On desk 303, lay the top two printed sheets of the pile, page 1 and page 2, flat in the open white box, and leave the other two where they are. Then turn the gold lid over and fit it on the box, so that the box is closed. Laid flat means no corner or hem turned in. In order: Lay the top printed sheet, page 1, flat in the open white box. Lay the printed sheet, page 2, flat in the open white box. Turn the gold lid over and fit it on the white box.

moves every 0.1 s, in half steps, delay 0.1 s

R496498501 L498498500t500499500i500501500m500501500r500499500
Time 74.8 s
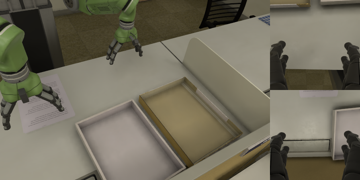C548 R434632338500600500588500548126t518426647i518574647m482574647r482426647e385585395 L499653436500600500412500453126t518574647i518426647m482426647r482574647e440612482

R481498490500504500500 L487504489500508500500t500498501i500502501m500502501r500498501
R456498471500510500500 L472512468500518500500t500490503i500515504m500515504r500485504
R430500455500516500500 L457518446500530500500t500498500i500503500m500503500r500497500
R411500445500520500500 L443524431500540500500t500493502i500511503m500511503r500489503
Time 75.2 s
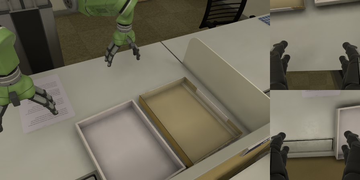C548 R429632334500600500590500543126t518426647i518574647m482574647r482426647e383585394 L495654432500600500408500460118t518568649i518434649m482434649r482566649e440612482

R402500443500522500500 L433526425500544500500t500483503i500525503m500525503r500475503
R401498443500524500500 L430528428498544500500t500500499i500501500m500501500r500499500
R404498448500524500500 L425528433498542500500t500495500i500509500m500509500r500491500
R405498452498522500500 L422526438498542500500t500512496i500482495m500482495r500518495
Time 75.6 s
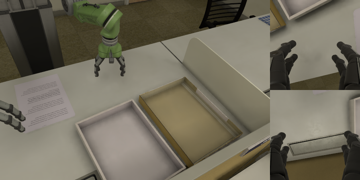C548 R409632321500600500596500528126t518426647i518574647m482574647r482426647e374586388 L482660416500600501400500491100t518561649i518445651m482445651r482555651e439615478

R417498462498518500500 L419526443498542500500
R436498470500514500500e473490482 L416526448498542500500
R461498482500510500500 L413526452498540500500
R483498496 L410526457499540502500
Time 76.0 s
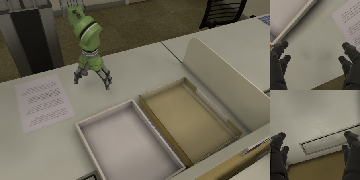C548 R393632313501600500599499515126t518426647i518574647m482574647r482426647e366585384 L464666403501600501403501522122t518570647i518432647m482432647r482568647e436618474

L407526464499542502500
L406528468499542502500
L406528475498542500500
R500498502 L403528479498544500500
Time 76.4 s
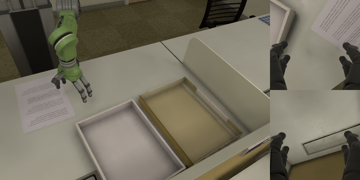C548 R392632313500600500599500514126t518426647i518574647m482574647r482426647e365585384 L444672395501600500414500551123t518570646i518431647m482431647r482569647e432620471

L402528486500546502500
L402530494500546502500
L412536500499544502500
L425544503499538502500
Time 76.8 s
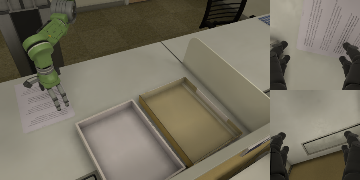C548 R392632312500600500599500514126t518426647i518574647m482574647r482426647e365585383 L424679392501600500436500576123t518570646i518431647m482431647r482569647e428622469

L445548502499528502500
L464552502500518502500
L482552502500510500500
L493548504498504500500
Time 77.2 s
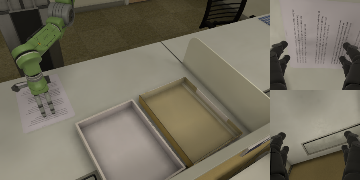C548 R392632312500600500599500514126t518426647i518574647m482574647r482426647e365585383 L413690392500600501451500587123t518570646i518431647m482431647r482569647e425625468

L499532502
L501514504
Le501520498
hold
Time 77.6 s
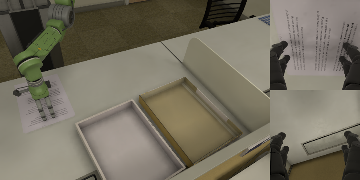C548 R392632312500600500599500514126t518426647i518574647m482574647r482426647e365585383 L412696392500600500452500588123t518570646i518431647m482431647r482569647e425627468

hold
L500498502
hold
hold
R501496506 L499498504
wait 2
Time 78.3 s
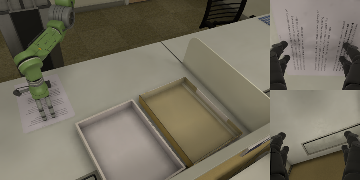C548 R392632313500600500599500514126t518426647i518574647m482574647r482426647e365585384 L412696392500600500452500588123t518570646i518431647m482431647r482569647e425629469

hold
L500508500
L498520500
L499522502
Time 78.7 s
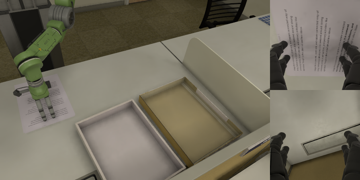C548 R392632313500600500599500514126t518426647i518574647m482574647r482426647e365585384 L412697392500600500452500588123t518570646i518431647m482431647r482569647e425629469

L499518502
L500510502
L501510504
Li500499500m500499500
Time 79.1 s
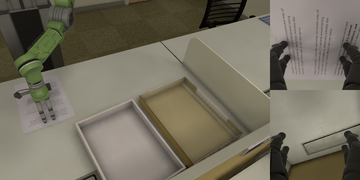C548 R392632313500600500599500514126t518426647i518574647m482574647r482426647e365585384 L412699392500600500452500588124t518570646i518431646m482431647r482570646e425629468

hold
Lt500499501
Lr500500501
Li500498500m500498500
L501504506
L501500506
L501498504
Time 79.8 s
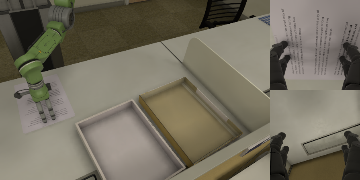C548 R392632313500600500599500514126t518426647i518574647m482574647r482426647e365585384 L412699392500600500452500588124t518570647i518430647m482430647r482569647e425629468

Lt500499500
hold
Li500501500
Lt500501500m500501500r500501499
Lt500501500
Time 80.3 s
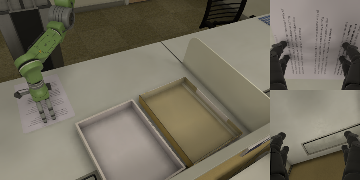C548 R392632313500600500599500514126t518426647i518574647m482574647r482426647e365585384 L412699392500600500452500588123t518569647i518430647m482429647r482570647e425629468

L500498502t500498500i500502500m500502500r500499500
Lt500498500i500503501m500502501r500497501
Lt500496501i500506502m500505502r500494502
Lt500497501m500505502r500494502
hold
Lm500503500
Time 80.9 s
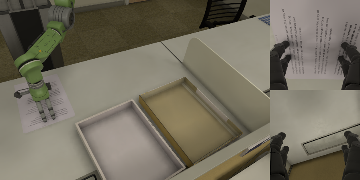C548 R392632313500600500599500514126t518426647i518574647m482574647r482426647e365585384 L412699392500600500452500588115t518566648i518435648m482434648r482566648e425629468

Lr500498500
Lt500499500i500502500r500498500
Li500503500m500502500r500497500
Lt500498500r500497500
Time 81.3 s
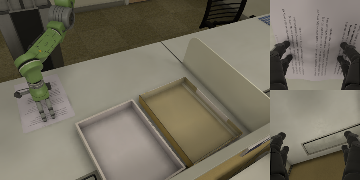C548 R392632313500600500599500514126t518426647i518574647m482574647r482426647e365585384 L412699392500600500452500588113t518565648i518436648m482436648r482565648e425629468

Li500503500m500502500r500497500
Lt500498500i500503500m500502500r500497500
Lm500502500
Lt500502499i500497499m500497499r500502499
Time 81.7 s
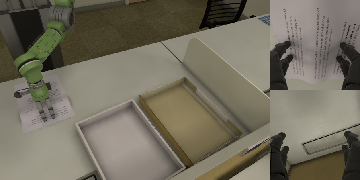C548 R392632313500600500599500514126t518426647i518574647m482574647r482426647e365585384 L412699392500600500452500588109t518563648i518438648m482438648r482562648e425629468

Lt500502499i500498499m500497499
Lt500501499m500498499
hold
Lt500499500r500499500
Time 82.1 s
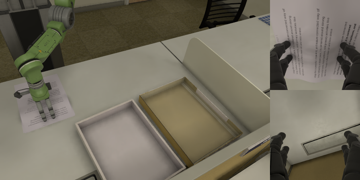C548 R392632313500600500599500514126t518426647i518574647m482574647r482426647e365585384 L412699392500600500452500588111t518564647i518437647m482436647r482564647e425629468

Li500501500m500501500
Lt500497501i500505501m500505501r500495501
Lt500496501r500495501
Li500505501m500505501r500495501
Lt500498500
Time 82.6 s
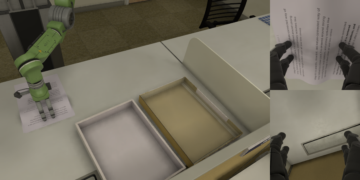C548 R392632313500600500599500514126t518426647i518574647m482574647r482426647e365585384 L412699392500600500452500588104t518560648i518440648m482440648r482560648e425629468

Li500503500r500497500
Lt500499500m500502500r500497500
Lt500498500i500503500m500503500r500497500
Li500503500m500503500r500497500
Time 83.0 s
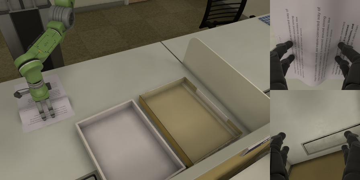C548 R392632313500600500599500514126t518426647i518574647m482574647r482426647e365585384 L412699392500600500452500588100t518559648i518443648m482442648r482558648e425629468

Lt500498500i500503500m500503500r500496500
Lt500498500i500503500m500503500
Lt500497500i500503500m500503500r500496500
Li500503500m500503500
Lt500498500i500504500m500503500r500496500
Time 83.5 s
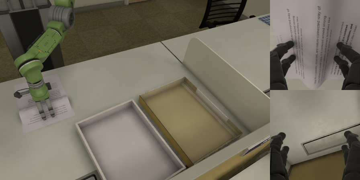C548 R392632313500600500599500514126t518426647i518574647m482574647r482426647e365585384 L412699392500600500452500588094t518555648i518445648m482445648r482555647e425629468

Lt500498500m500504500
Lt500498500i500504500r500496500
Lt500497499i500504500m500504500r500496500
Lr500496500
Lt500497500i500504500m500504500r500496500
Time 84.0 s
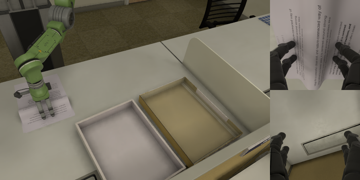C548 R392632313500600500599500514126t518426647i518574647m482574647r482426647e365585384 L412699392500600500452500588087t518552647i518449647m482448647r482552647e425629468

Li500504500m500504500r500496500
Lt500497500i500504500m500504500r500496500
Lt500499499i500501499m500501499r500498499
Lt500494500i500506500m500506500r500493500
Lt500490500i500511500m500511500r500488500
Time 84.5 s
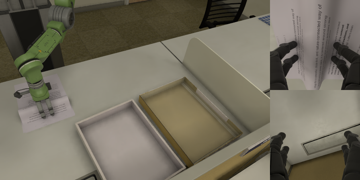C548 R392632313500600500599500514126t518426647i518574647m482574647r482426647e365585384 L412699392500600500452500588080t518548647i518452647m482452647r482548646e425629469

Lt500490500i500512500m500512500r500488500
Lt500493500i500512500m500511500r500488500
Lt500491500i500512500m500512500r500488500
Lt500488500i500512500m500512500r500488500
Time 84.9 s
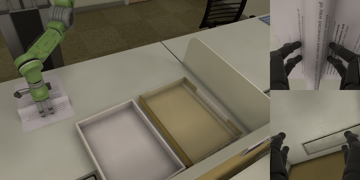C548 R392632313500600500599500514126t518426647i518574647m482574647r482426647e365585384 L412699392500600500452500588057t518537647i518464647m482463647r482535647e425629468

Lt500498500i500502500m500502500r500498500
Lt500496499i500507499m500507499r500493499
Lt500496499i500507499m500507499r500493499
Li500507499m500507499
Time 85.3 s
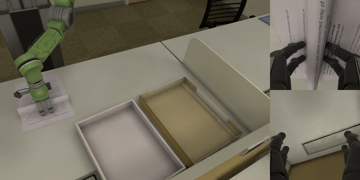C548 R392632313500600500599500514126t518426647i518574647m482574647r482426647e365585384 L412699392500600500452500588041t518530646i518472647m482472647r482527646e425629468

Li500505499m500505499
Lt500497500i500504499m500504499r500496499
Li500504499
Lt500497500m500503500r500497500
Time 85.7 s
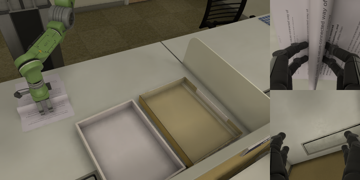C548 R392632313500600500599500514126t518426647i518574647m482574647r482426647e365585384 L412699392500600500452500588031t518525646i518478646m482478646r482522646e425629468

Li500502500
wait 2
L500494502
L500488502m500499500
L502472500i500499501
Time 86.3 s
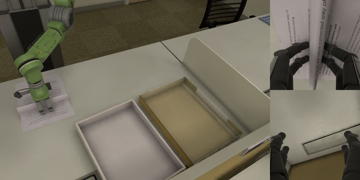C548 R392632313500600500599500514126t518426647i518574647m482574647r482426647e365585384 L412699392500600500452500588026t518523646i518481645m482480646r482520646e425629468

L507456496r500501501
L520444481m500499501
L533436466
L546432452500498500500
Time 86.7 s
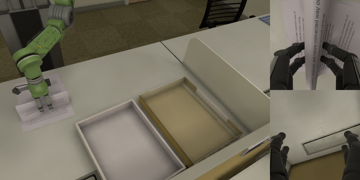C548 R392632313500600500599500514126t518426647i518574647m482574647r482426647e365585384 L415689389500600499452500588027t518523646i518480646m482479646r482521647e425626465

L555430446
L557430444500498500500
L557430444
L557428444500498500500
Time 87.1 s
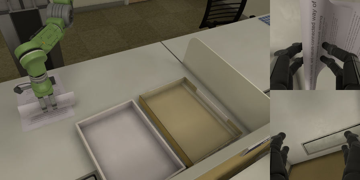C548 R392632313500600500599500514126t518426647i518574647m482574647r482426647e365585384 L425676379500600500451500587027t518523646i518480646m482479647r482521647e427620457

L557428446
L560430447500498498500
L563432453500498498500
L574436464
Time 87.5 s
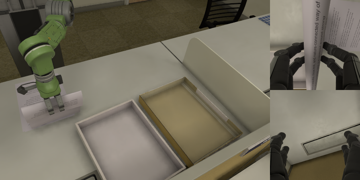C548 R392632313500600500599500514126t518426647i518574647m482574647r482426647e365585384 L439660365500600500449500586027t518523646i518480646m482479647r482521647e433607441

L584442483500498500500
L592452505500496500500
L596462525
L597474539
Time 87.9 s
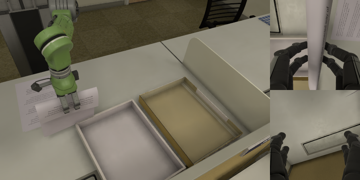C548 R392632312500600500599499514126t518426647i518574647m482574647r482426647e365585384 L454649362500600500448499585027t518523646i518480646m482479647r482521647e440601437

L595482548500498498500
R499498504 L590486551
L583488548500498500500
L569490540
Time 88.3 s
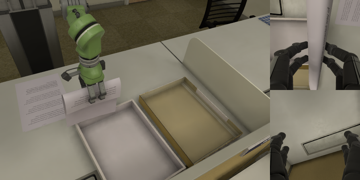C548 R392632313500600500599500514126t518426647i518574647m482574647r482426647e365585384 L474645371500600500447500585027t518523646i518480646m482479647r482521647e448600442

L550492529
L524496517
L508498506
hold
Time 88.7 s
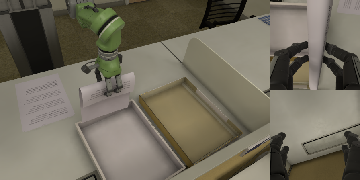C548 R392632313500600500599500514126t518426647i518574647m482574647r482426647e365585384 L486644377499600500446500584027t518523646i518480646m482479647r482521647e452600445

hold
hold
hold
hold
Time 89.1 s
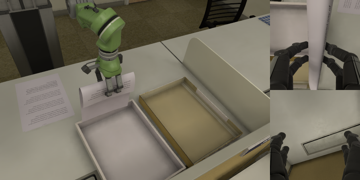C548 R392632313500600500599500514126t518426647i518574647m482574647r482426647e365585384 L486644377500600500446500584027t518523646i518480646m482479647r482521647e452600444

hold
hold
L504526493
L510556483
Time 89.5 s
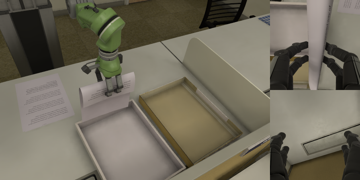C548 R392632313500600500599500514126t518426647i518574647m482574647r482426647e365585384 L486644377500600500446500584027t518523646i518480646m482479647r482521647e452600444

L518574473497500497500
L523580466492500494500
L527576459483500490500
L530566454476500487500
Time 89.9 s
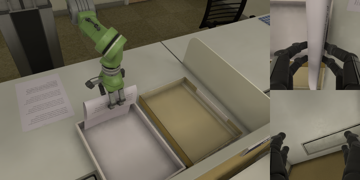C548 R392632313500600500599500514126t518426647i518574647m482574647r482426647e365585384 L490660370502600498446503584027t518522646i518480646m482479647r482521647e454607441

L533554449471500482500
L535548447466500479500
L534548445464500478500
L535548447466500479500
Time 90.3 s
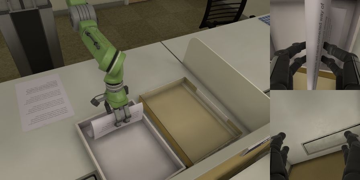C548 R392632313500600500599500514126t518426647i518574647m482574647r482426647e365585384 L497671360512597481448523582027t518522646i518480646m482479647r482521647e454613441

L533546447468500479500
L532544452471500480500t500501501
L522538464476500485500t500508502i500492501m500492501r500508501
L515532478484500491500t500522502i500476502m500477502r500523502
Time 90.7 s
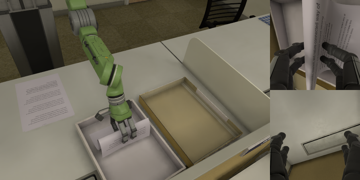C548 R392632313500600500599500514126t518426647i518574647m482574647r482426647e365585384 L505682347526587459453549574028t518523647i518479646m482478647r482521647e454618441

L509532488t500530500i500467500m500468500r500532500
L506528492495500497500t500524499i500473499m500474499r500527499
L503518497m500485498r500516498
Lt500504499
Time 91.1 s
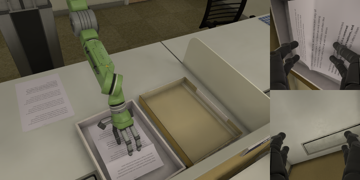C548 R392632313500600500599500514126t518426647i518574647m482574647r482426647e365585384 L507688344529584454455554571089t518554647i518448647m482448648r482552648e455617439

hold
hold
hold
hold
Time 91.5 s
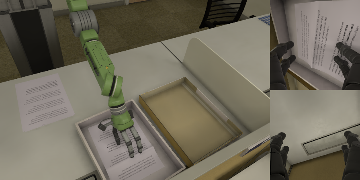C548 R392632313500600500599500514126t518426647i518574647m482574647r482426647e365585384 L507689343529584454455554571094t518555647i518445647m482445647r482555647e455617440

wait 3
L497492505t500496500i500502500m500502500r500498500
L491470514t500494500i500508500m500508500r500492500e490518517
L482446527t500503500i500497500m500498500r500502500e481528533
L466428530502500501500t500511500i500490500m500490500r500510500e477524532
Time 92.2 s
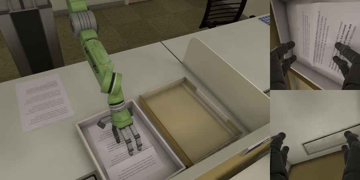C548 R392632313500600500599500514126t518426647i518574647m482574647r482426647e365585384 L506685345529584454455554571086t518551647i518449647m482449647r482551647e454619441

L454422523507500503500t500516500i500483500m500483500r500517500
L435448493514502507500i500487499m500486499r500514499
L417480462519504512500t500508500
L404498459521504512500i500497500m500497500r500503500
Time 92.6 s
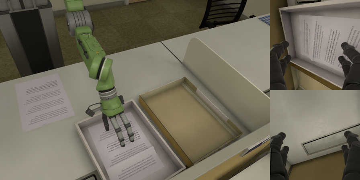C548 R392632313500600500599500514126t518426647i518574647m482574647r482426647e365585384 L492672345525589461453546575121t518569647i518432646m482431646r482569646e448619441

L398506476521504512500
L395506500519502512500
L395504516517502510500t500499500
L397504532516502509500
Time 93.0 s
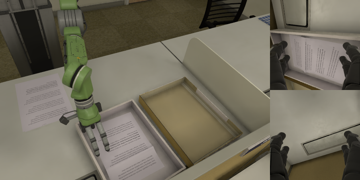C548 R392632312500600500599500514126t518426647i518574647m482574647r482426647e365585384 L470674343517595473452532582124t518570647i518430647m482430647r482570647e442615436

L401506543514502509500
L407504550514502509500
L410506556514502509500
L414506563512502509500
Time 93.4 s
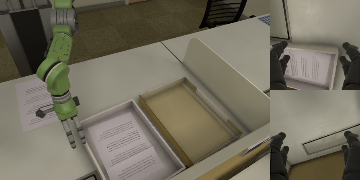C548 R392632313500600500599500514126t518426647i518574647m482574647r482426647e365585384 L449675353511598483452520585123t518570647i518430647m482430647r482570647e434618441

L418504570512502507500
L423504577512502507500e478524548
L429504582510502508500e481524550
L435506585510502508500e483522551
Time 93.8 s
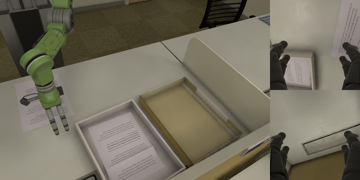C548 R392632313500600500599500514126t518426647i518574647m482574647r482426647e365585384 L434676366507599490452512587123t518570647i518430647m482430647r482570647e430621448

L438506586512502507500
L441514583512502507500
L444524579510502506500
L455534562507500504500
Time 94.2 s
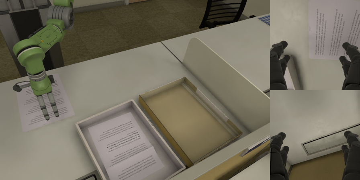C548 R392632313500600500599500514126t518426647i518574647m482574647r482426647e365585384 L421679384502600497453504588123t518570647i518430647m482430647r482570647e426625461

L465540545505500503500
L472548529503500503500
L478552521
L483552516
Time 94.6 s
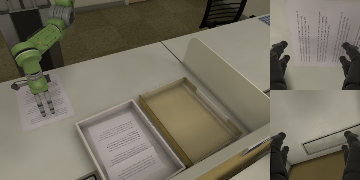C548 R392632313500600500599500514126t518426647i518574647m482574647r482426647e365585384 L413689392501600500453501588123t518570647i518430647m482430647r482570647e425629469

L488544511
L493526506
hold
hold
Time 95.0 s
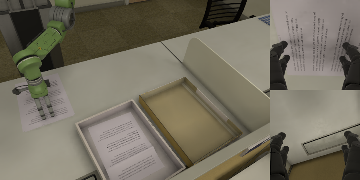C548 R392632313500600500599500514126t518426647i518574647m482574647r482426647e365585384 L411696394500600500453500588123t518570647i518430647m482430647r482570647e425630470

hold
L500506502
L500514502
L499514504
L499508502
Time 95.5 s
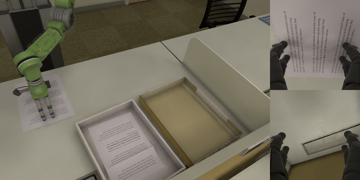C548 R392632313500600500599500514126t518426647i518574647m482574647r482426647e365585384 L411698394500600500453500588123t518570647i518430647m482430647r482570647e425631470

L500506502
L500504502
hold
hold
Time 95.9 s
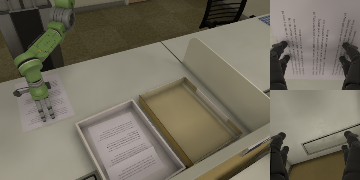C548 R392632313500600500599500514126t518426647i518574647m482574647r482426647e365585384 L411699394500600500453500588123t518570647i518430647m482430647r482570647e425631470

hold
Lt500499500i500502500m500502500r500498500
Lt500496501i500506502m500506502r500494502
hold
Lt500497501r500495501
Lm500503500
Li500502500
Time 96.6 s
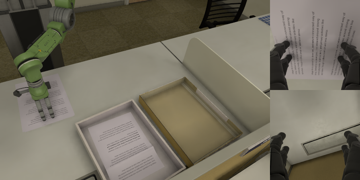C548 R392632313500600500599500514126t518426647i518574647m482574647r482426647e365585384 L411699394500600500453500588115t518566648i518435648m482435648r482565648e425631470

Lt500499500
Lt500498500i500503500m500502500r500498500
Lt500500499i500499499m500498499r500501499
Lt500501499i500498499m500497499r500502499
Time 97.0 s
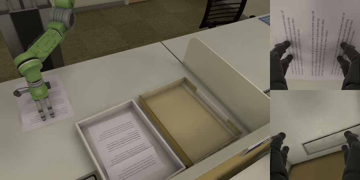C548 R392632313500600500599500514126t518426647i518574647m482574647r482426647e365585384 L411699394500600500453500588112t518565648i518437648m482437648r482564648e425631470

Lt500501499r500501499
Li500500499m500499499
Lt500499500
Lt500496501i500504501m500505501r500496501
Lt500496501i500505501m500506501r500495501
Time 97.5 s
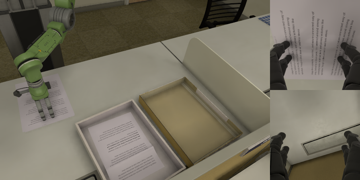C548 R392632313500600500599500514126t518426647i518574647m482574647r482426647e365585384 L411699394500600500453500588113t518565647i518436647m482435647r482565647e425631470

Lt500496500i500505501r500495501
Lr500496501
Lt500498500i500503500m500502500
Lt500498500i500503500m500502500r500496500
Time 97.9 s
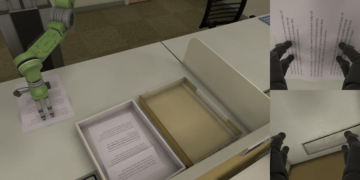C548 R392632313500600500599500514126t518426647i518574647m482574647r482426647e365585384 L411699394500600500453500588105t518560647i518440648m482440648r482561648e425631470

Li500503500m500503500
Lt500498500i500503500m500503500r500495500
Lt500498500i500504500m500503500r500496500
Lt500498500m500503500r500496500
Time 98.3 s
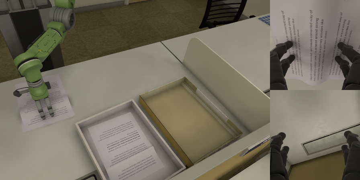C548 R392632313500600500599500514126t518426647i518574647m482574647r482426647e365585384 L411699394500600500453500588100t518558647i518442648m482443647r482558647e425631470

Lt500497500i500504500m500503500r500496500
Lm500503500r500496500
Lt500497500i500504500m500503500r500496500
Li500504500m500504500r500495500
Lt500497500i500504500
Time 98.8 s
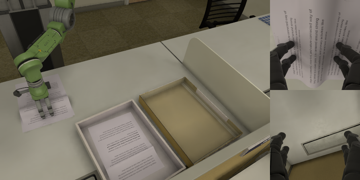C548 R392632313500600500599500514126t518426647i518574647m482574647r482426647e365585384 L411699394500600500453500588091t518554647i518447647m482447647r482554647e425631470

Lt500497500i500504500m500504500r500495500
Lt500497500i500504500m500504500
Lt500497500i500504500m500504500r500495500
Lt500497500i500504500m500504500
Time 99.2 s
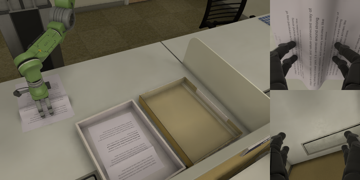C548 R392632313500600500599500514126t518426647i518574647m482574647r482426647e365585384 L411699394500600500453500588085t518551647i518449647m482450647r482551647e425631470

Li500504500m500504500r500495500
Lt500497500i500504500m500504500
Li500504500m500504500r500495500
Lt500497500i500504500m500504500
Lt500497500i500505500m500504500r500495500
Lt500497500m500504500
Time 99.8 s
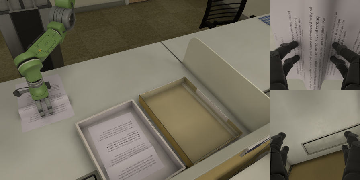C548 R392632313500600500599500514126t518426647i518574647m482574647r482426647e365585384 L411699394500600500453500588075t518546647i518454647m482455647r482546647e425631470

Lt500497500i500505500m500504500r500495500
Lt500496500i500505500m500505500r500495500
Li500505500r500495500
Lt500496499i500505499m500505499r500494499
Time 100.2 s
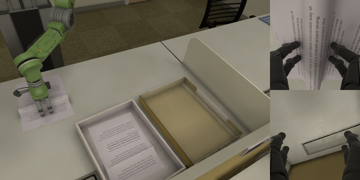C548 R392632313500600500599500514126t518426647i518574647m482574647r482426647e365585384 L411699394500600500453501588066t518541647i518459647m482460647r482541647e425631470

Lt500496499i500506499m500505499r500494499
Lt500495500m500505500r500494500
Lt500496500i500505500m500505500r500495500
Lt500496500i500505500m500505500r500495500
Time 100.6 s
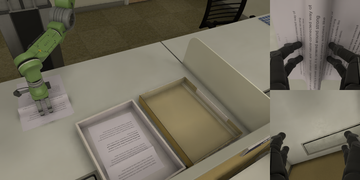C548 R392632313500600500599500514126t518426647i518574647m482574647r482426647e365585384 L411699394500600500453500588056t518536647i518464646m482465646r482536646e425631470

Lt500496500i500506500m500505500r500495500
Lt500496500m500505500r500495500
Lt500496500i500505500m500504500r500495500
Lt500496500i500505500m500504500r500495500
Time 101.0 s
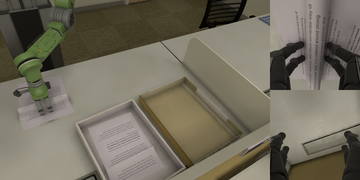C548 R392632313500600500599500514126t518426647i518574647m482574647r482426647e365585384 L411699394500600500453500588047t518532647i518468646m482469646r482532646e425631470

Lt500496499i500505499m500504499r500495499
Lt500496499i500505499m500504499r500495499
Lt500496500m500504500r500496500
Li500504500m500503500r500497500
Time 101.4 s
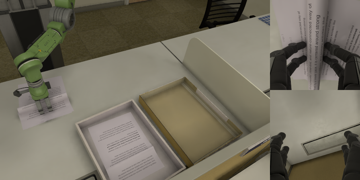C548 R392632313500600500599500514126t518426647i518574647m482574647r482426647e365585384 L411699394500600500453500588038t518528646i518473646m482473645r482527645e425631470

Lt500498500m500503500r500497500
Lt500497500i500504500m500503500r500496500
Li500504500m500503500
Lt500497500m500503500r500496500
Li500503500
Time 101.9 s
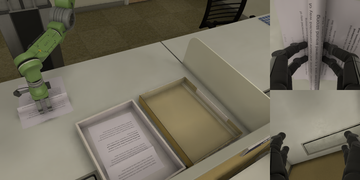C548 R392632313500600500599500514126t518426647i518574647m482574647r482426647e365585384 L411699394500600500453500588031t518524646i518477646m482477646r482523646e425631470

Lt500498500m500502500
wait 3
L500496502t500501500i500499500m500499500r500501500
L500494502t500507501i500493501m500492501r500508501
Lt500515501i500485501m500484501r500516501
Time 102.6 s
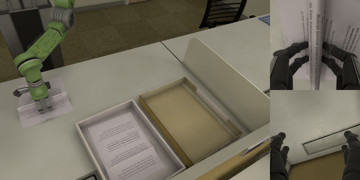C548 R392632313500600500599500514126t518426647i518574647m482574647r482426647e365585384 L411699394500600500453500588027t518522646i518479646m482480646r482521646e425631470

Lt500516500i500483501m500482501r500517501
Li500488500
hold
hold
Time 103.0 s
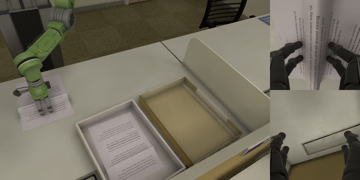C548 R392632313500600500599500514126t518426647i518574647m482574647r482426647e365585384 L411698394500600500453500588060t518538647i518463647m482462647r482538647e425631470

hold
hold
Lt500494500i500506500m500506500r500494500
Lt500489500i500511500m500511500r500489500
Lt500488500i500512500m500512500r500488500
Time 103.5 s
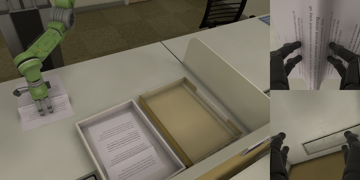C548 R392632313500600500599500514126t518426647i518574647m482574647r482426647e365585384 L411698394500600500453500588053t518534647i518465647m482465647r482535647e425631470

Lt500499500i500502500m500502500r500498500
Lt500496500i500506499m500506499r500494499
Lt500496499i500506498m500506498r500493498
Lm500507499
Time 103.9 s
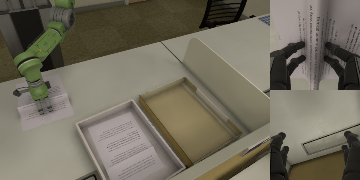C548 R392632313500600500599500514126t518426647i518574647m482574647r482426647e365585384 L411698394500600500453500588041t518529647i518471647m482471646r482529647e425631470

L501498504t500497499i500505499
Lt500498500m500503500r500497500
L500498502t500498500i500503500
L500496502t500498500m500502500r500498500
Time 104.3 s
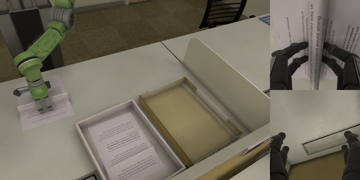C548 R392632313500600500599500514126t518426647i518574647m482574647r482426647e365585384 L411698394500600500453500588030t518524646i518478645m482477646r482523645e425631470

L500496502t500498500i500502500m500502500r500498500
Lt500498500m500502500r500498500
Lm500501500r500499500
L500496502
Li500500501
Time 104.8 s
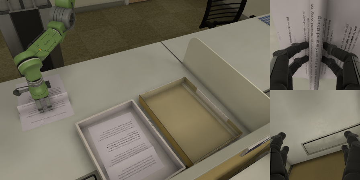C548 R392632313500600500599500514126t518426647i518574647m482574647r482426647e365585384 L411698394500600500453500588026t518522646i518479645m482479646r482521645e425631470

Lt500500501i500499501m500499501r500501501
L500498502t500501501
hold
Lt500499500m500501500r500499500
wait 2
Li500501500
hold
L499494502
L500490502
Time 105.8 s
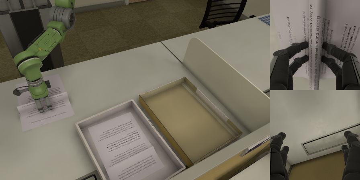C548 R392632313500600500599500514126t518426647i518574647m482574647r482426647e365585384 L411697394500600500453500588026t518521647i518479646m482478646r482521646e425631470

L502476500
L505460497
L517446484
L532438468
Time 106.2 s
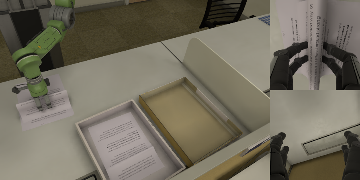C548 R392632313500600500599500514126t518426647i518574647m482574647r482426647e365585384 L411692393500600499453501588026t518521646i518479646m482478646r482521646e425630470

L547434454502498500500
L555432444502496500500
L556432442
L558432441500498500500
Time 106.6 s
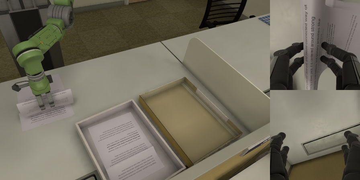C548 R392632313500600500599500514126t518426647i518574647m482574647r482426647e365585384 L420679384500600500452500588026t518521646i518479646m482478646r482521646e426624461

L557432444e518464436
L557430444498498500500e520462434
L559430445e524456435
L564432448500496498500
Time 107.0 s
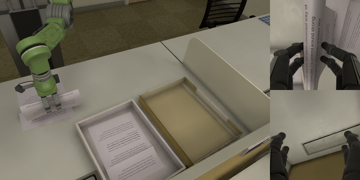C548 R392632313500600500599500514126t518426647i518574647m482574647r482426647e365585384 L434663370499600500451500587026t518521646i518479646m482478646r482521646e431614444

L573438462
L583444479
L592452499498498500500
L597462519498496500500
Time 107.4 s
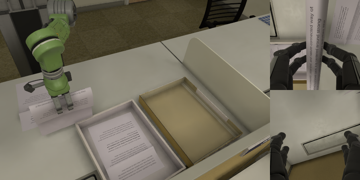C548 R392632313501600500599499514126t518426647i518574647m482574647r482426647e365585384 L450651362500600500449500586026t518521646i518479646m482478646r482521646e439605437

L597474537
L595482546500498498500
L591486549500498498500
L587488548
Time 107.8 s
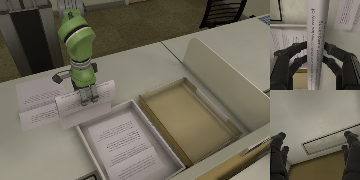C548 R392632313500600500599500514126t518426647i518574647m482574647r482426647e365585384 L468646368500600500448500585026t518521646i518479646m482478646r482521646e445604440

L573490539502498500500
L554492529502498500500
L531494518
hold
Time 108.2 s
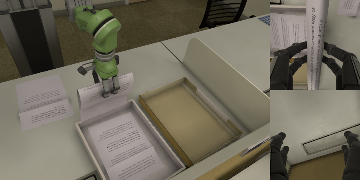C548 R392632313500600500599500514126t518426647i518574647m482574647r482426647e365585384 L484644376500600500447500585026t518521646i518479646m482478646r482521646e452603443

hold
hold
L499498502
hold
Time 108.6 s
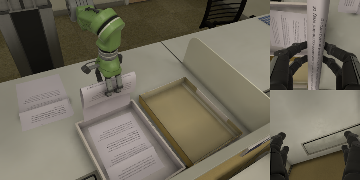C548 R392632313500600500599500514126t518426647i518574647m482574647r482426647e365585384 L486644377500600500447500584026t518521646i518479646m482478646r482521646e452603444

hold
hold
L504526493
L512556483
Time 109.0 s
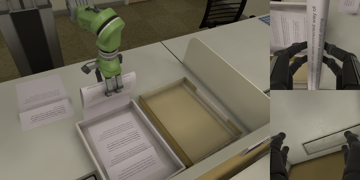C548 R392632313500600500599500514126t518426647i518574647m482574647r482426647e365585384 L486644377500600500446500584026t518521646i518479646m482478646r482521646e453603443

L518574473495500497500
L523578466490500494500
L527574459486500491500
L530564454478500487500
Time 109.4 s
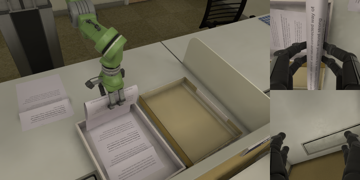C548 R392632313500600500599500514126t518426647i518574647m482574647r482426647e365585384 L489658371501600498446502584026t518521646i518479646m482478646r482521646e454609441

L533556449471500482500
L535550447466500479500
L536546444464500478500
L535546447466500477500
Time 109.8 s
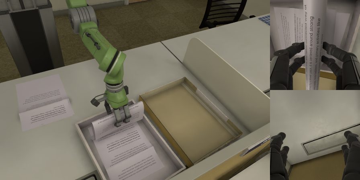C548 R392632313500600500599500514126t518426647i518574647m482574647r482426647e365585384 L498672358514597478448526581026t518521646i518479646m482478646r482521646e454616442

L533546449468500479500
L530544452469500481500i500499500
L524538464476500485500t500508501i500492501m500492501r500508501
L517532476485500489500t500523502i500477502m500477502r500523502
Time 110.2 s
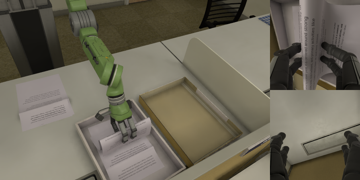C548 R392632313500600500599500514126t518426647i518574647m482574647r482426647e365585384 L505682347526587459453549573026t518521647i518479646m482478646r482521646e454619442

L509530486490500494500t500532500i500468500m500469500r500532500
L504528491t500525499i500473499m500474499r500527499
L503516497
Li500494499r500506499
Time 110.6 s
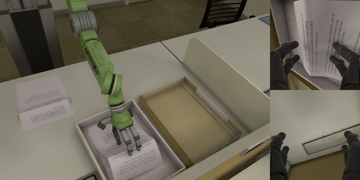C548 R392632313500600500599500514126t518426647i518574647m482574647r482426647e365585384 L507688344529584455455554571084t518551647i518451647m482451648r482549648e454618440

hold
L499496502
hold
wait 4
L497498505502500501500t500498500i500502500m500502500r500498500
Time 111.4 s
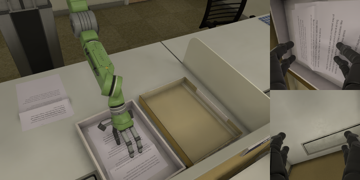C548 R392632313500600500599500514126t518426647i518574647m482574647r482426647e365585384 L507689343529584454455554571094t518555647i518445646m482445647r482555647e455618440

L491496514510500506500t500495500i500506501m500505501r500495501
L485494524519500512500t500498500i500502500m500502500r500498500
L479498534527500518500t500498500i500504500m500503500r500496500
L475502541532500521500t500498500i500504500m500504500r500496500
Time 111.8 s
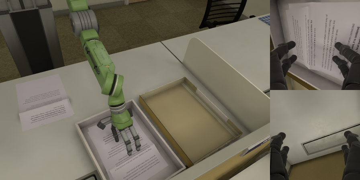C548 R392632313500600500599500514126t518426647i518574647m482574647r482426647e365585384 L504688348523591465451542577087t518552647i518449647m482448647r482552647e456615438

L469508550534500521500t500501500i500498500m500499500r500501500
L466510557534500521500i500497500
L463514560532500521500
L464514558529500520500
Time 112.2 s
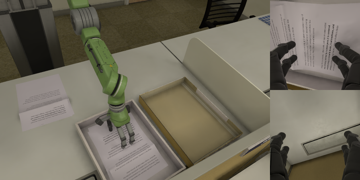C548 R392632313500600500599500514126t518426647i518574647m482574647r482426647e365585384 L498691357510598484447519583088t518553647i518448647m482448647r482552647e457612435

L469514552524500515500
L475508543517500510500
L480504536510500506500
L481500531e487526522
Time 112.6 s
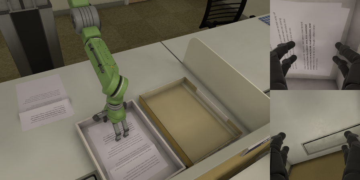C548 R392632313500600500599500514126t518426647i518574647m482574647r482426647e365585384 L492693367500600499446501584089t518553647i518447647m482447647r482552647e458610434

L481498531e484532528
L482494529e485528526
L493476514r500501500e494508510
L502454501t500496500i500503500m500501500r500498500e501492498
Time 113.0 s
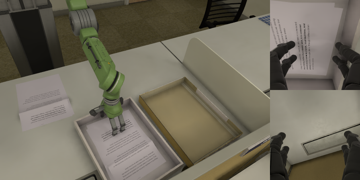C548 R392632313500600500599500514126t518426647i518574647m482574647r482426647e365585384 L488692373500600500446500584089t518553647i518447647m482447647r482552647e454617441

L516436509t500490500i500508500m500507500r500492500
L529434526500500498500t500488500i500512500m500511500r500489500
L551454550497500497500i500512500m500511500r500489500
L569478568495500497500t500495500i500512500m500511500r500489500
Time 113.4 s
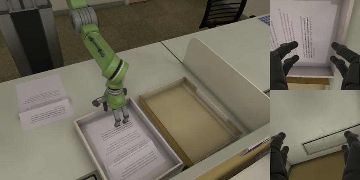C548 R392632313500600500599500514126t518426647i518574647m482574647r482426647e365585384 L495680377502600498446502584067t518541647i518458647m482457647r482543647e455617446

L580492578495500497500t500497500i500512500m500512500r500488500
L580494580495502497500t500495500i500511500m500512500r500488500
L580496578495502497500t500490500i500505500m500505500r500495500
L580496578495500497500t500493500i500504500m500505500r500496500
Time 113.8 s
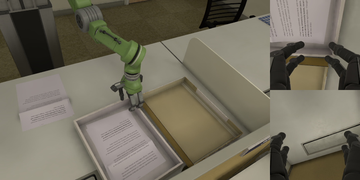C548 R392632313500600500599500514126t518426647i518574647m482574647r482426647e365585384 L510678392503600495447506585051t518537647i518470647m482468647r482531647e458620454

L577494577495500495500t500496499i500507499m500507499r500493499
L577492577495500495500t500497500i500502500m500503500r500498500
L578494578495500495500t500496499i500503499m500504499r500496499
L578494578495500497500t500498500i500498500m500499500r500502500
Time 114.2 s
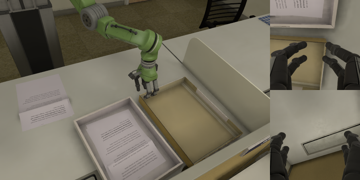C548 R392632313500600500599500514126t518426647i518574647m482574647r482426647e365585384 L529677410506599490447512584039t518529647i518474646m482473647r482526647e464621464

L578494578495500497500t500499500
L577496575495500495500
L566508565497500495500r500501500
L553522553497500497500
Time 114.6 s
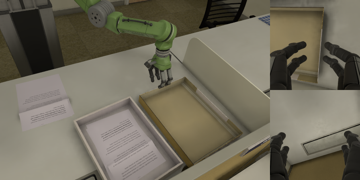C548 R392632313500600500599500514126t518426647i518574647m482574647r482426647e365585384 L544677423508599486448516584039t518528646i518473646m482473647r482528647e470621468

L532534534
L512538516
L501526504
L498508500500500498500
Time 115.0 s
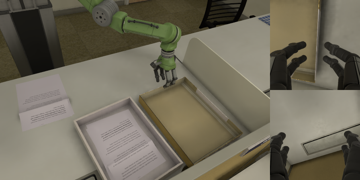C548 R392632313500600500599500514126t518426647i518574647m482574647r482426647e365585384 L550685429508599485448517584039t518528646i518472646m482472647r482528647e474621471

hold
hold
hold
hold
hold
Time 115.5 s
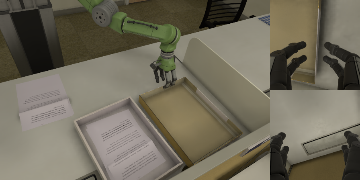C548 R392632313500600500599500514126t518426647i518574647m482574647r482426647e365585384 L550685429509598485448517584039t518528646i518472646m482472647r482528647e474621471

L496496499
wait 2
L499498502
hold
L498508500t500495500i500504500m500505500r500495500
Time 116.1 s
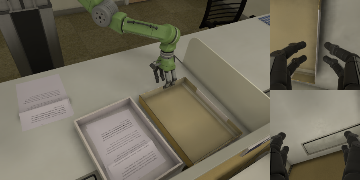C548 R392632313500600500599500514126t518426647i518574647m482574647r482426647e365585384 L549685429509598485448517584039t518528646i518472646m482472647r482528647e474621471

L498524500
L498536500t500495500i500504500m500505500r500495500
L498538500t500495500i500504500m500505500r500495500
L498538500500502498500t500495500i500504500m500505500r500495500
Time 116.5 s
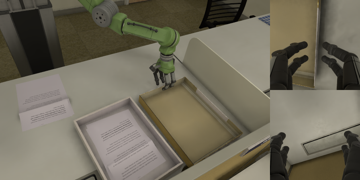C548 R392632313500600500599500514126t518426647i518574647m482574647r482426647e365585384 L550691429509599485448517584030t518522646i518476646m482477647r482523646e474621471

L500534500t500495500i500504500m500505500r500495500
L498526500t500495500i500504500m500505500r500495500
Lt500495500i500504500m500505500r500495500
Lt500495500i500504500m500505500r500495500
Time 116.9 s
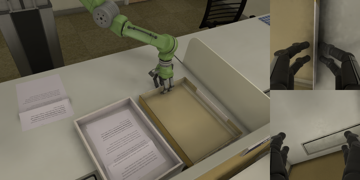C548 R392632313500600500599500514126t518426647i518574647m482574647r482426647e365585384 L550697429509598485449517584020t518517646i518480646m482482647r482518647e475622470

Lt500495500i500504500m500505500r500495500
Lt500495500i500504500m500505500r500495500
Lt500495500i500504500m500505500r500495500
L498498500t500495500i500504500m500505500r500495500
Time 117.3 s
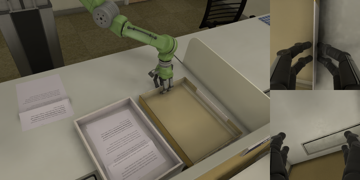C548 R392632313500600500599500514126t518426647i518574647m482574647r482426647e365585384 L550697429509598485449518584009t518511647i518485646m482488647r482512647e475622470

Lt500495500i500504500m500505500r500495500
Lt500499500i500504500m500501500r500495500
L499482502t500501500i500504501
L497464503i500504500r500499499
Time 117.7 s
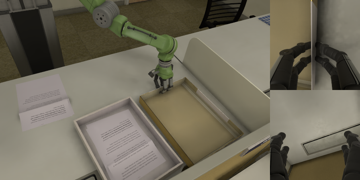C548 R392632313500600500599500514126t518426647i518574647m482574647r482426647e365585384 L550697429509598485449518584001t518507647i518490646m482491648r482507647e475622470

L497438503t500491496i500510495m500514494r500488494
L495418505t500480490i500524486m500528485r500474485
L494398508t500473483i500535475m500538473r500463473
L492390510t500474483i500536475m500539472r500463473e502486500
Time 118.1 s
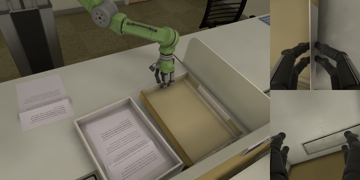C548 R393632313500600500599500514126t518426647i518574647m482574647r482426647e365585384 L549686429509598485449518584000t518505646i518492646m482492647r482505646e473621471

L492388508500502500500t500475484r500464474e506486499
L489390507498506499500t500476485
L484406502494516493500i500536474r500465475
L476428495491528488500
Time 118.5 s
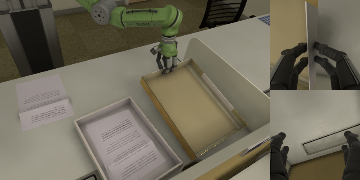C548 R392632313500600500599500514126t518426647i518574647m482574647r482426647e365585384 L548663431510598484451518585000t518504645i518492646m482492647r482504646e473619472

L471444490488532484500
L471452488488532484500
L473456488490532482500
L473456488492534481500
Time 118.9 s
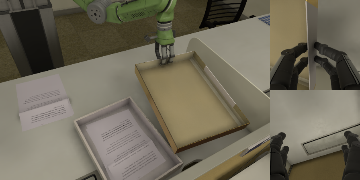C548 R392632313500600500599500514126t518426647i518574647m482574647r482426647e365585384 L543650429516596475472529592000t518504645i518492646m482492647r482504646e467619474

L473456488492532481500
L473458488492532481500
L479458480491530479500
L486458466491530478500
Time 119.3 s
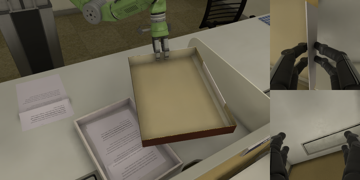C548 R392632313500600500599500514126t518426647i518574647m482574647r482426647e365585384 L537640425523591464503536593000t518504645i518492646m482492647r482504646e461622476

L493460452493530477500
L497460443493530477500
L500460438492528475500
L501460440494528475500
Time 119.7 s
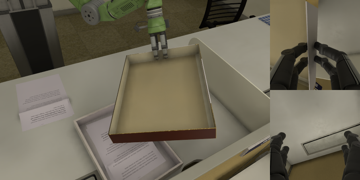C548 R392632313500600500599500514126t518426647i518574647m482574647r482426647e365585384 L536633416528585456526538589000t518504645i518492646m482492647r482504646e462622474

L499460441494528475500m500540471
L497462443494526473500
L496462446494526473500
L496462448496526472500
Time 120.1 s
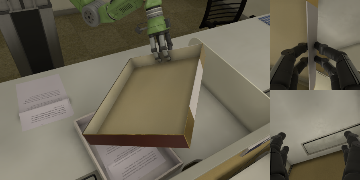C548 R392632313500600500599500514126t518426647i518574647m482574647r482426647e365585384 L537624401535577446553532579000t518504645i518492646m482492647r482504646e463622469

L496462449495524470500
L493466452495524470500
L492464455497522470500
L492464455497522470500
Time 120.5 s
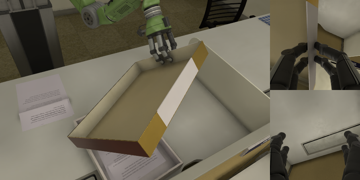C548 R392632313500600500599500514126t518426647i518574647m482574647r482426647e365585384 L536617391539569439570521568000t518504645i518492646m482492647r482504645e463622466

L490466457497522468500
L491466459497520468500
L489466460499520467500
L489466460499518467500
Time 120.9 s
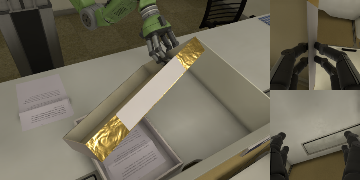C548 R392632313500600500599500514126t518426647i518574647m482574647r482426647e365585384 L535610381544559432583504556000t518504645i518492646m482492647r482504645e462622463

L489466460499518467500
L489466461499516467500t500477486r500466477
L487466462498516466500
L488466464500516465500
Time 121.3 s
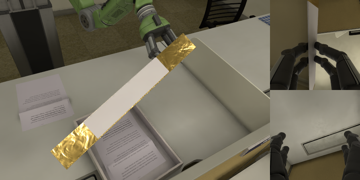C548 R392632313500600500599500514126t518426647i518574647m482574647r482426647e365585384 L533602370548546425588479543000t518504645i518492646m482492647r482504645e461622459

L488466464500514465500
L489464463500512465500
L487466462500512465500
L487464462500512465500
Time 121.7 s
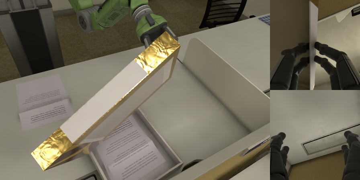C548 R392632313500600500599500514126t518426647i518574647m482574647r482426647e365585384 L531596363550536421584459535000t518504646i518492646m482492647r482504646e460622457

L487466462502510465500i500535475m500540469r500466476
L489464463502508463500
L488464464502508463500t500476485i500535476m500540470
L488466464502506463500
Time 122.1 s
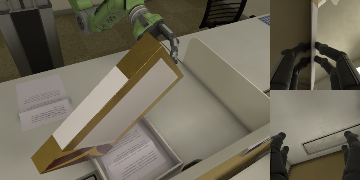C548 R392632313500600500599500514126t518426647i518574647m482574647r482426647e365585384 L529587353552522418570434527000t518504646i518493645m482493646r482504646e459621452

L488466464500506463500
L488470464502504463500
L488472464502504463500
L489480463502502463500
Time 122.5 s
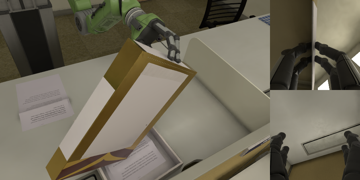C548 R392632313500600500599500514126t518426647i518574647m482574647r482426647e365585384 L526580344554509416550417523000t518504646i518493645m482493646r482504646e458620448

L489486461502502463500
L487494462502500463500
L488500464502498463500
L488508464502498463500
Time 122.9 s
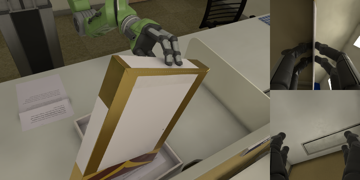C548 R392632313500600500599500514126t518426647i518574647m482574647r482426647e365585384 L524578336554496416525405520000t518504646i518493645m482493646r482504646e456620445

L489514463502498463500
L489522463502496465500
L491522469503496469500
L490520476502496473500
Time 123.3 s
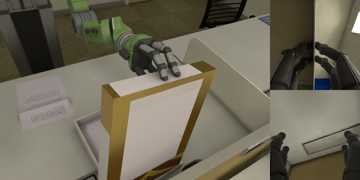C548 R392632313500600500599500514126t518426647i518574647m482574647r482426647e365585384 L523581328553485417502402519000t518504646i518493645m482493646r482504646e455620443

L495510487500498484500
hold
hold
L499498504
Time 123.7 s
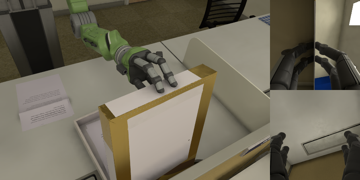C548 R392632313500600500599500514126t518426647i518574647m482574647r482426647e365585384 L521584324552479417489402517000t518504646i518493645m482493646r482505646e454620442

hold
L499500504
L497510515500500498500i500534477r500465474
L495524530
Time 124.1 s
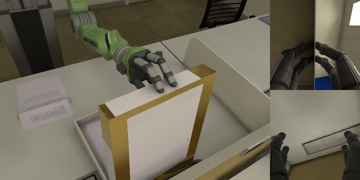C548 R392632313500600500599500514126t518426647i518574647m482574647r482426647e365585384 L521584325552479417489402517000t518504646i518493645m482493646r482505646e454621443

L492530535
L493528530
L494524520
L497522513
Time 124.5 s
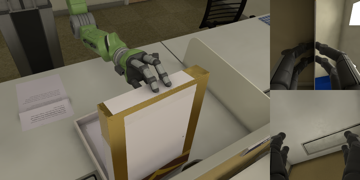C548 R392632313500600500599500514126t518426647i518574647m482574647r482426647e365585384 L520591330552479417488402517000t518504646i518493645m482493646r482505646e452625449

L490516521
L480512536
L475510543
L477510540502500500500t500479488i500529482m500534477r500469479
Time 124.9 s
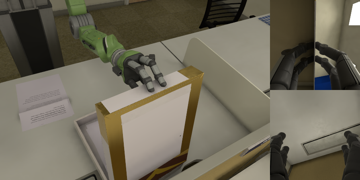C548 R392632313500600500599500514126t518426647i518574647m482574647r482426647e365585384 L517593334552479417488402518000t518504646i518493645m482493646r482505646e450628452

L482510531502500501500t500491496i500513494m500516492r500486493
L487508522505500503500t500501500i500501500m500501500r500500501
L490506517505500503500t500501500i500499500m500499500r500501500
L490504517505500503500t500499499i500501499m500501499r500498499
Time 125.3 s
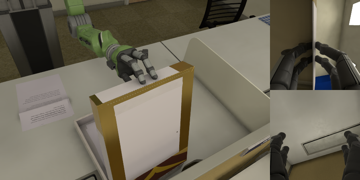C548 R392632313500600500599500514126t518426647i518574647m482574647r482426647e365585384 L513595341552481417489402516000t518506647i518492646m482493646r482506647e446632458

L490502519505500503500t500499499i500501499m500501499r500498499
L490500519503500503500t500499499i500500499m500500499r500499499
L490500519503500503500t500507499i500493499m500493499r500507499
L490500519503500503500t500505500i500496500m500497500r500504499
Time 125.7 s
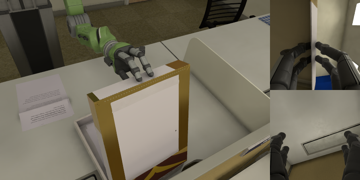C548 R392632313500600500599500514126t518426647i518574647m482574647r482426647e365585384 L511596344552484416491401513001t518507646i518491646m482491646r482507647e445633461

L487502524505500503500t500508500i500492501m500493500r500509500
L484504528507500504500t500504500i500495501m500496500r500505500
L482506529508500506500t500508501i500491501m500492501r500508501
L482508529507500504500t500503501i500496501m500496501r500503501
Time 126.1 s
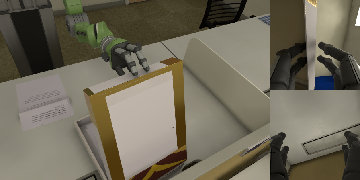C548 R392632313500600500599500514126t518426647i518574647m482574647r482426647e365585384 L509598349553489416494401509015t518515646i518483646m482485646r482515646e442634465

L482510529507500504500t500507500i500492500m500492500r500507500e490512519
L482510529507500504500t500502500i500498500m500498500r500502500e490510519
L479510534510498506500t500506500i500493500m500493500r500507500e488508521
L477514540510496508500t500502500i500497500m500497500r500503500e484506526
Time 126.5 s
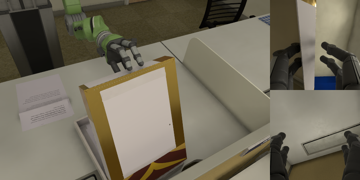C548 R392632313500600500599500514126t518426647i518574647m482574647r482426647e365585384 L505600354553496415498400503029t518522647i518476647m482478646r482521647e440636470

L475522543512494507500t500507500i500492500m500492500r500508500e482508531
L475526543512494507500t500502500i500498500m500497500r500502500e482508531
L474532539512494507500t500506500i500494500m500491500r500506500e483508533
L476538536510494508500t500502500i500498500m500497500r500502500e483508533
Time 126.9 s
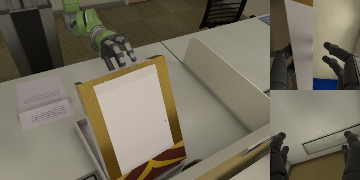C548 R392632313500600500599500514126t518426647i518574647m482574647r482426647e365585384 L499606364556507418504400494040t518527647i518470647m482472647r482527647e435638478

L478544538510494508500t500507500i500493500m500494500r500507500e483506535
L476550538512494509500t500502500i500497500m500499500r500502500e484506537
L476556538515494511500t500507500i500493500m500494500r500507500e486504536
L478558538515494511500t500502500i500498500m500498500r500503500e487502534
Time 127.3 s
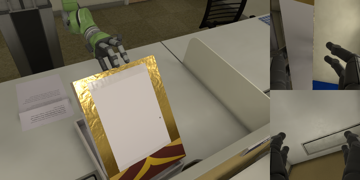C548 R392632313500600500599500514126t518426647i518574647m482574647r482426647e365585384 L494615371559517421510401487051t518532647i518465647m482467647r482532647e432640484

L480560536515494511500t500507500i500493500m500493500r500507500e489502531
L481560533513494511500t500502500i500498500m500497500r500503500e490502529
L482562531513494511500t500507500i500493500m500492500r500507500e492502527
L484566528513494511500t500502500i500497500m500495500r500503500e493502524
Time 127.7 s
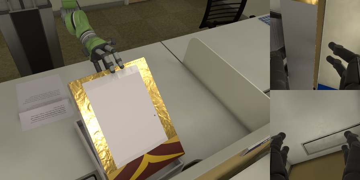C548 R392632313500600500599500514126t518426647i518574647m482574647r482426647e365585384 L490630379560531426520405476061t518538647i518460647m482461647r482537647e428640493

L486568528513494511500t500507500i500493500m500490500r500507500
L487568525513494511500t500502500i500497500m500494500r500503500
L489568523512494509500t500507500i500493500m500490499r500507500
L490570521512494509500t500503500i500497500m500495500r500503500
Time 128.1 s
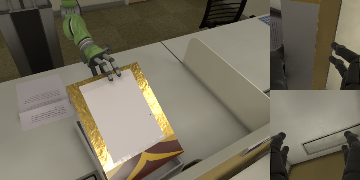C548 R392632313500600500599500514126t518426647i518574647m482574647r482426647e365585384 L487644384561542433529409469073t518543647i518454647m482452647r482543647e427640498

L492570518513496511500t500507500i500492500m500491499r500508500
L493564516511498510500t500503500i500496500m500496500r500503500
L493560514511500510500t500507500i500492500m500492499r500508500
L493560516511500510500t500503500i500497500m500497500r500503500
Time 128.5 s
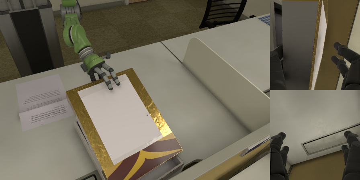C548 R392632313500600500599500514126t518426647i518574647m482574647r482426647e365585384 L485658388559551438535414463085t518549647i518448647m482444646r482549647e426640500

L494558518511500510500t500507500i500493500m500493500r500507500
L492554518508500508500t500503500i500498500m500498500r500502500
L493548514508500508500t500507500i500493500m500494500r500507500
L494542512508500506500t500503500i500497500m500498500r500503500
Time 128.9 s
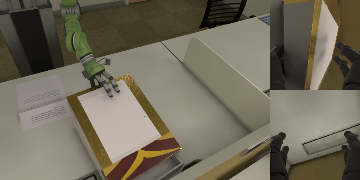C548 R392632313500600500599500514126t518426647i518574647m482574647r482426647e365585384 L484671391556559442541419457097t518556647i518442647m482437646r482555647e426640501

L496536511506500507500t500507500i500492500m500494500r500508500
L496534509505500505500t500504500i500497499m500498500r500503499
L497530507505500505500t500506500i500493500m500494500r500507500
L499524504t500508500i500492500m500492500r500509500
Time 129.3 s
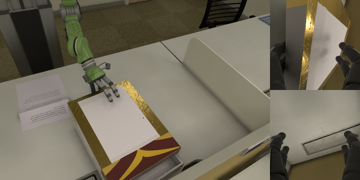C548 R392632313500600500599500514126t518426647i518574647m482574647r482426647e365585384 L483680393553565445544424453111t518563647i518436647m482431646r482561647e426641501

L499522504503500503500i500494500m500495500r500508500
L497522507i500499500m500501501
L493512512m500505501
L488502519
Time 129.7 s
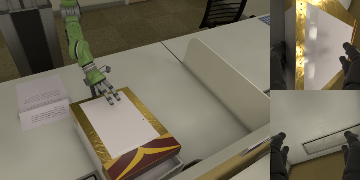C548 R392632313500600500599500514126t518426647i518574647m482574647r482426647e365585384 L483685394551567446546425452126t518571647i518429647m482425646r482570647e425641501

L485498526
L484498528
L487500522
hold
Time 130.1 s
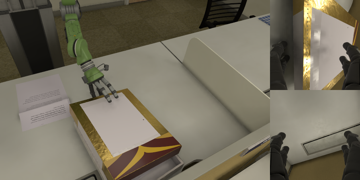C548 R392632313500600500599500514126t518426647i518574647m482574647r482426647e365585384 L480685398551567446546426452125t518571647i518430647m482430647r482570647e424640506

hold
hold
hold
hold
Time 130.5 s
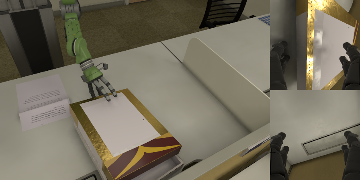C548 R392632313500600500599500514126t518426647i518574647m482574647r482426647e365585384 L479685399551567446546426452125t518571647i518430647m482430647r482570647e424640507

hold
L501498504
hold
hold
hold
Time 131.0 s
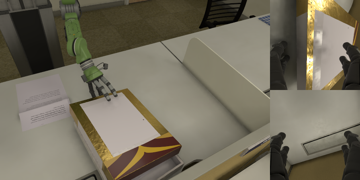C548 R392632313500600500599500514126t518426647i518574647m482574647r482426647e365585384 L479685399551567446546426452125t518571647i518430647m482430647r482570647e424640507

L518492516
L540486532500498500500
L554486539
L558490538
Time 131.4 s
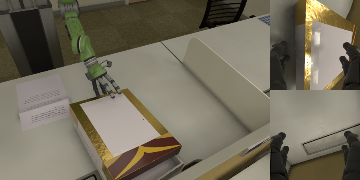C548 R392632313500600500599500514126t518426647i518574647m482574647r482426647e365585384 L485684403551567446546426452125t518571647i518430647m482430647r482570647e422639508

L551494525
L537496508
L522498489
L511500475
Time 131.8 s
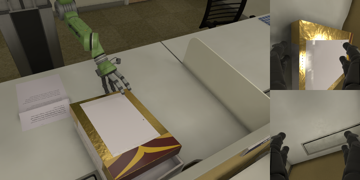C548 R392632313500600500599500514126t518426647i518574647m482574647r482426647e365585384 L494683407551567446546426452125t518571647i518430647m482430647r482570647e419639506

L507500470
L507498470
L508498472
L508498473
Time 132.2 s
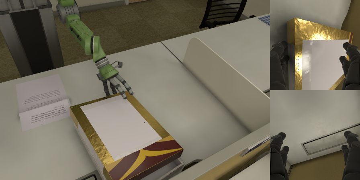C548 R392632313500600500599500514126t518426647i518574647m482574647r482426647e365585384 L496683400552567447546426452125t518571647i518430647m482429646r482570647e424641500

L511498475
L510498479
L509498484
L507498486
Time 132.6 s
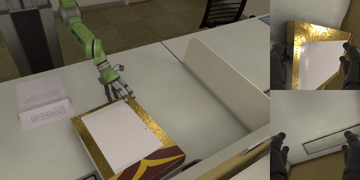C548 R392632313500600500599500514126t518426647i518574647m482574647r482426647e365585384 L498683395552567447546426452125t518571647i518430647m482429646r482570647e426641496

L509498486
L506500490m500501501
L497498505
L487498522m500502501
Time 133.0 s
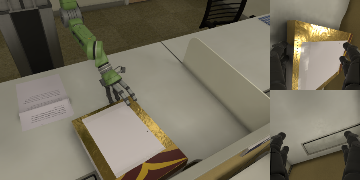C548 R392632313500600500599500514126t518426647i518574647m482574647r482426647e365585384 L500683393552567447546426452125t518571647i518430647m482428646r482570647e428641493

L488498519m500501500
L494500510
hold
hold
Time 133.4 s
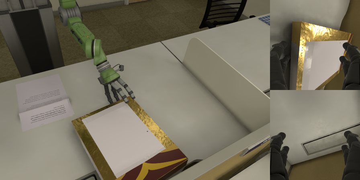C548 R392632313500600500599500514126t518426647i518574647m482574647r482426647e365585384 L498683396552567446546426452125t518571647i518430647m482430647r482570647e426641496

hold
hold
L476500487
L452500472
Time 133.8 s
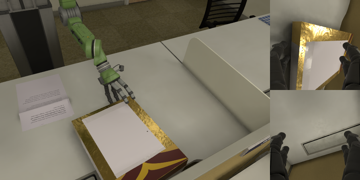C548 R392632313500600500599500514126t518426647i518574647m482574647r482426647e365585384 L496683394552567447546426452125t518571647i518430647m482430647r482570647e426641496

L440502463
L441502460
L459502464
L481500470
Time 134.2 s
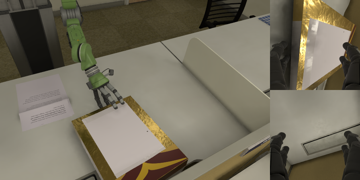C548 R392632313500600500599500514126t518426647i518574647m482574647r482426647e365585384 L485683386552567447546425452125t518571647i518430647m482430647r482570647e428641493

L498498474
L509494477
L514490480
L513488485
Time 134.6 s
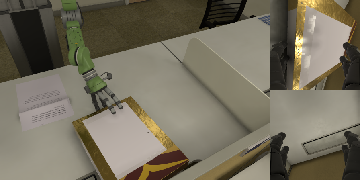C548 R392632313500600500599500514126t518426647i518574647m482574647r482426647e365585384 L486683381552567447546426452125t518571647i518430647m482429646r482570647e430641488

L501490498
L493494514
L487500522
L488500519
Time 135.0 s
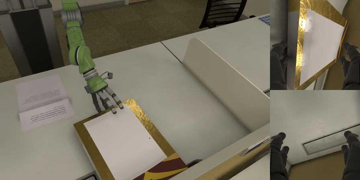C548 R392632313500600500599500514126t518426647i518574647m482574647r482426647e365585384 L485682382552567447546426452125t518571647i518430647m482429647r482570647e429641489

L493498512
hold
L500500502
hold
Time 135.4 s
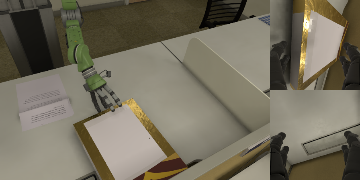C548 R392632313500600500599500514126t518426647i518574647m482574647r482426647e365585384 L484681383552567446546426452125t518571647i518430647m482429647r482570647e429641491

hold
hold
L490476517
L479450532
L476424538
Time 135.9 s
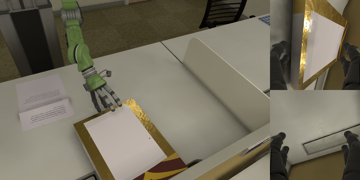C548 R392632313500600500599500514126t518426647i518574647m482574647r482426647e365585384 L483679385552567447546426452125t518571647i518430647m482429647r482570647e428640494

L479408534
L484400526
L487402522
L490420517
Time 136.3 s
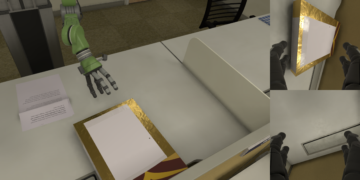C548 R392632313500600500599500514126t518426647i518574647m482574647r482426647e365585384 L479660392552567446546425452125t518571647i518430647m482429647r482570647e427639497

L493442512
L496466507
hold
hold
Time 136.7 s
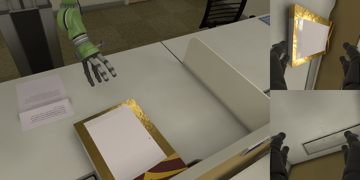C548 R392632313500600500599500514126t518426647i518574647m482574647r482426647e365585384 L478649394552567446546426452125t518571647i518430647m482429647r482570647e427638496

hold
hold
hold
hold
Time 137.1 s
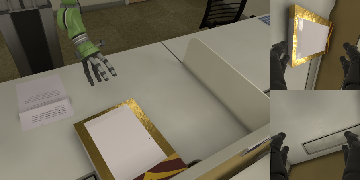C548 R392632313500600500599500514126t518426647i518574647m482574647r482426647e365585384 L478649394552567447546426452125t518571647i518430647m482429647r482570647e428638496

hold
hold
hold
hold
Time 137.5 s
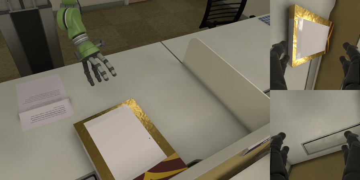C548 R392632313500600500599500514126t518426647i518574647m482574647r482426647e365585384 L478649394552567447546426452125t518571647i518430647m482429647r482570647e428638496

done
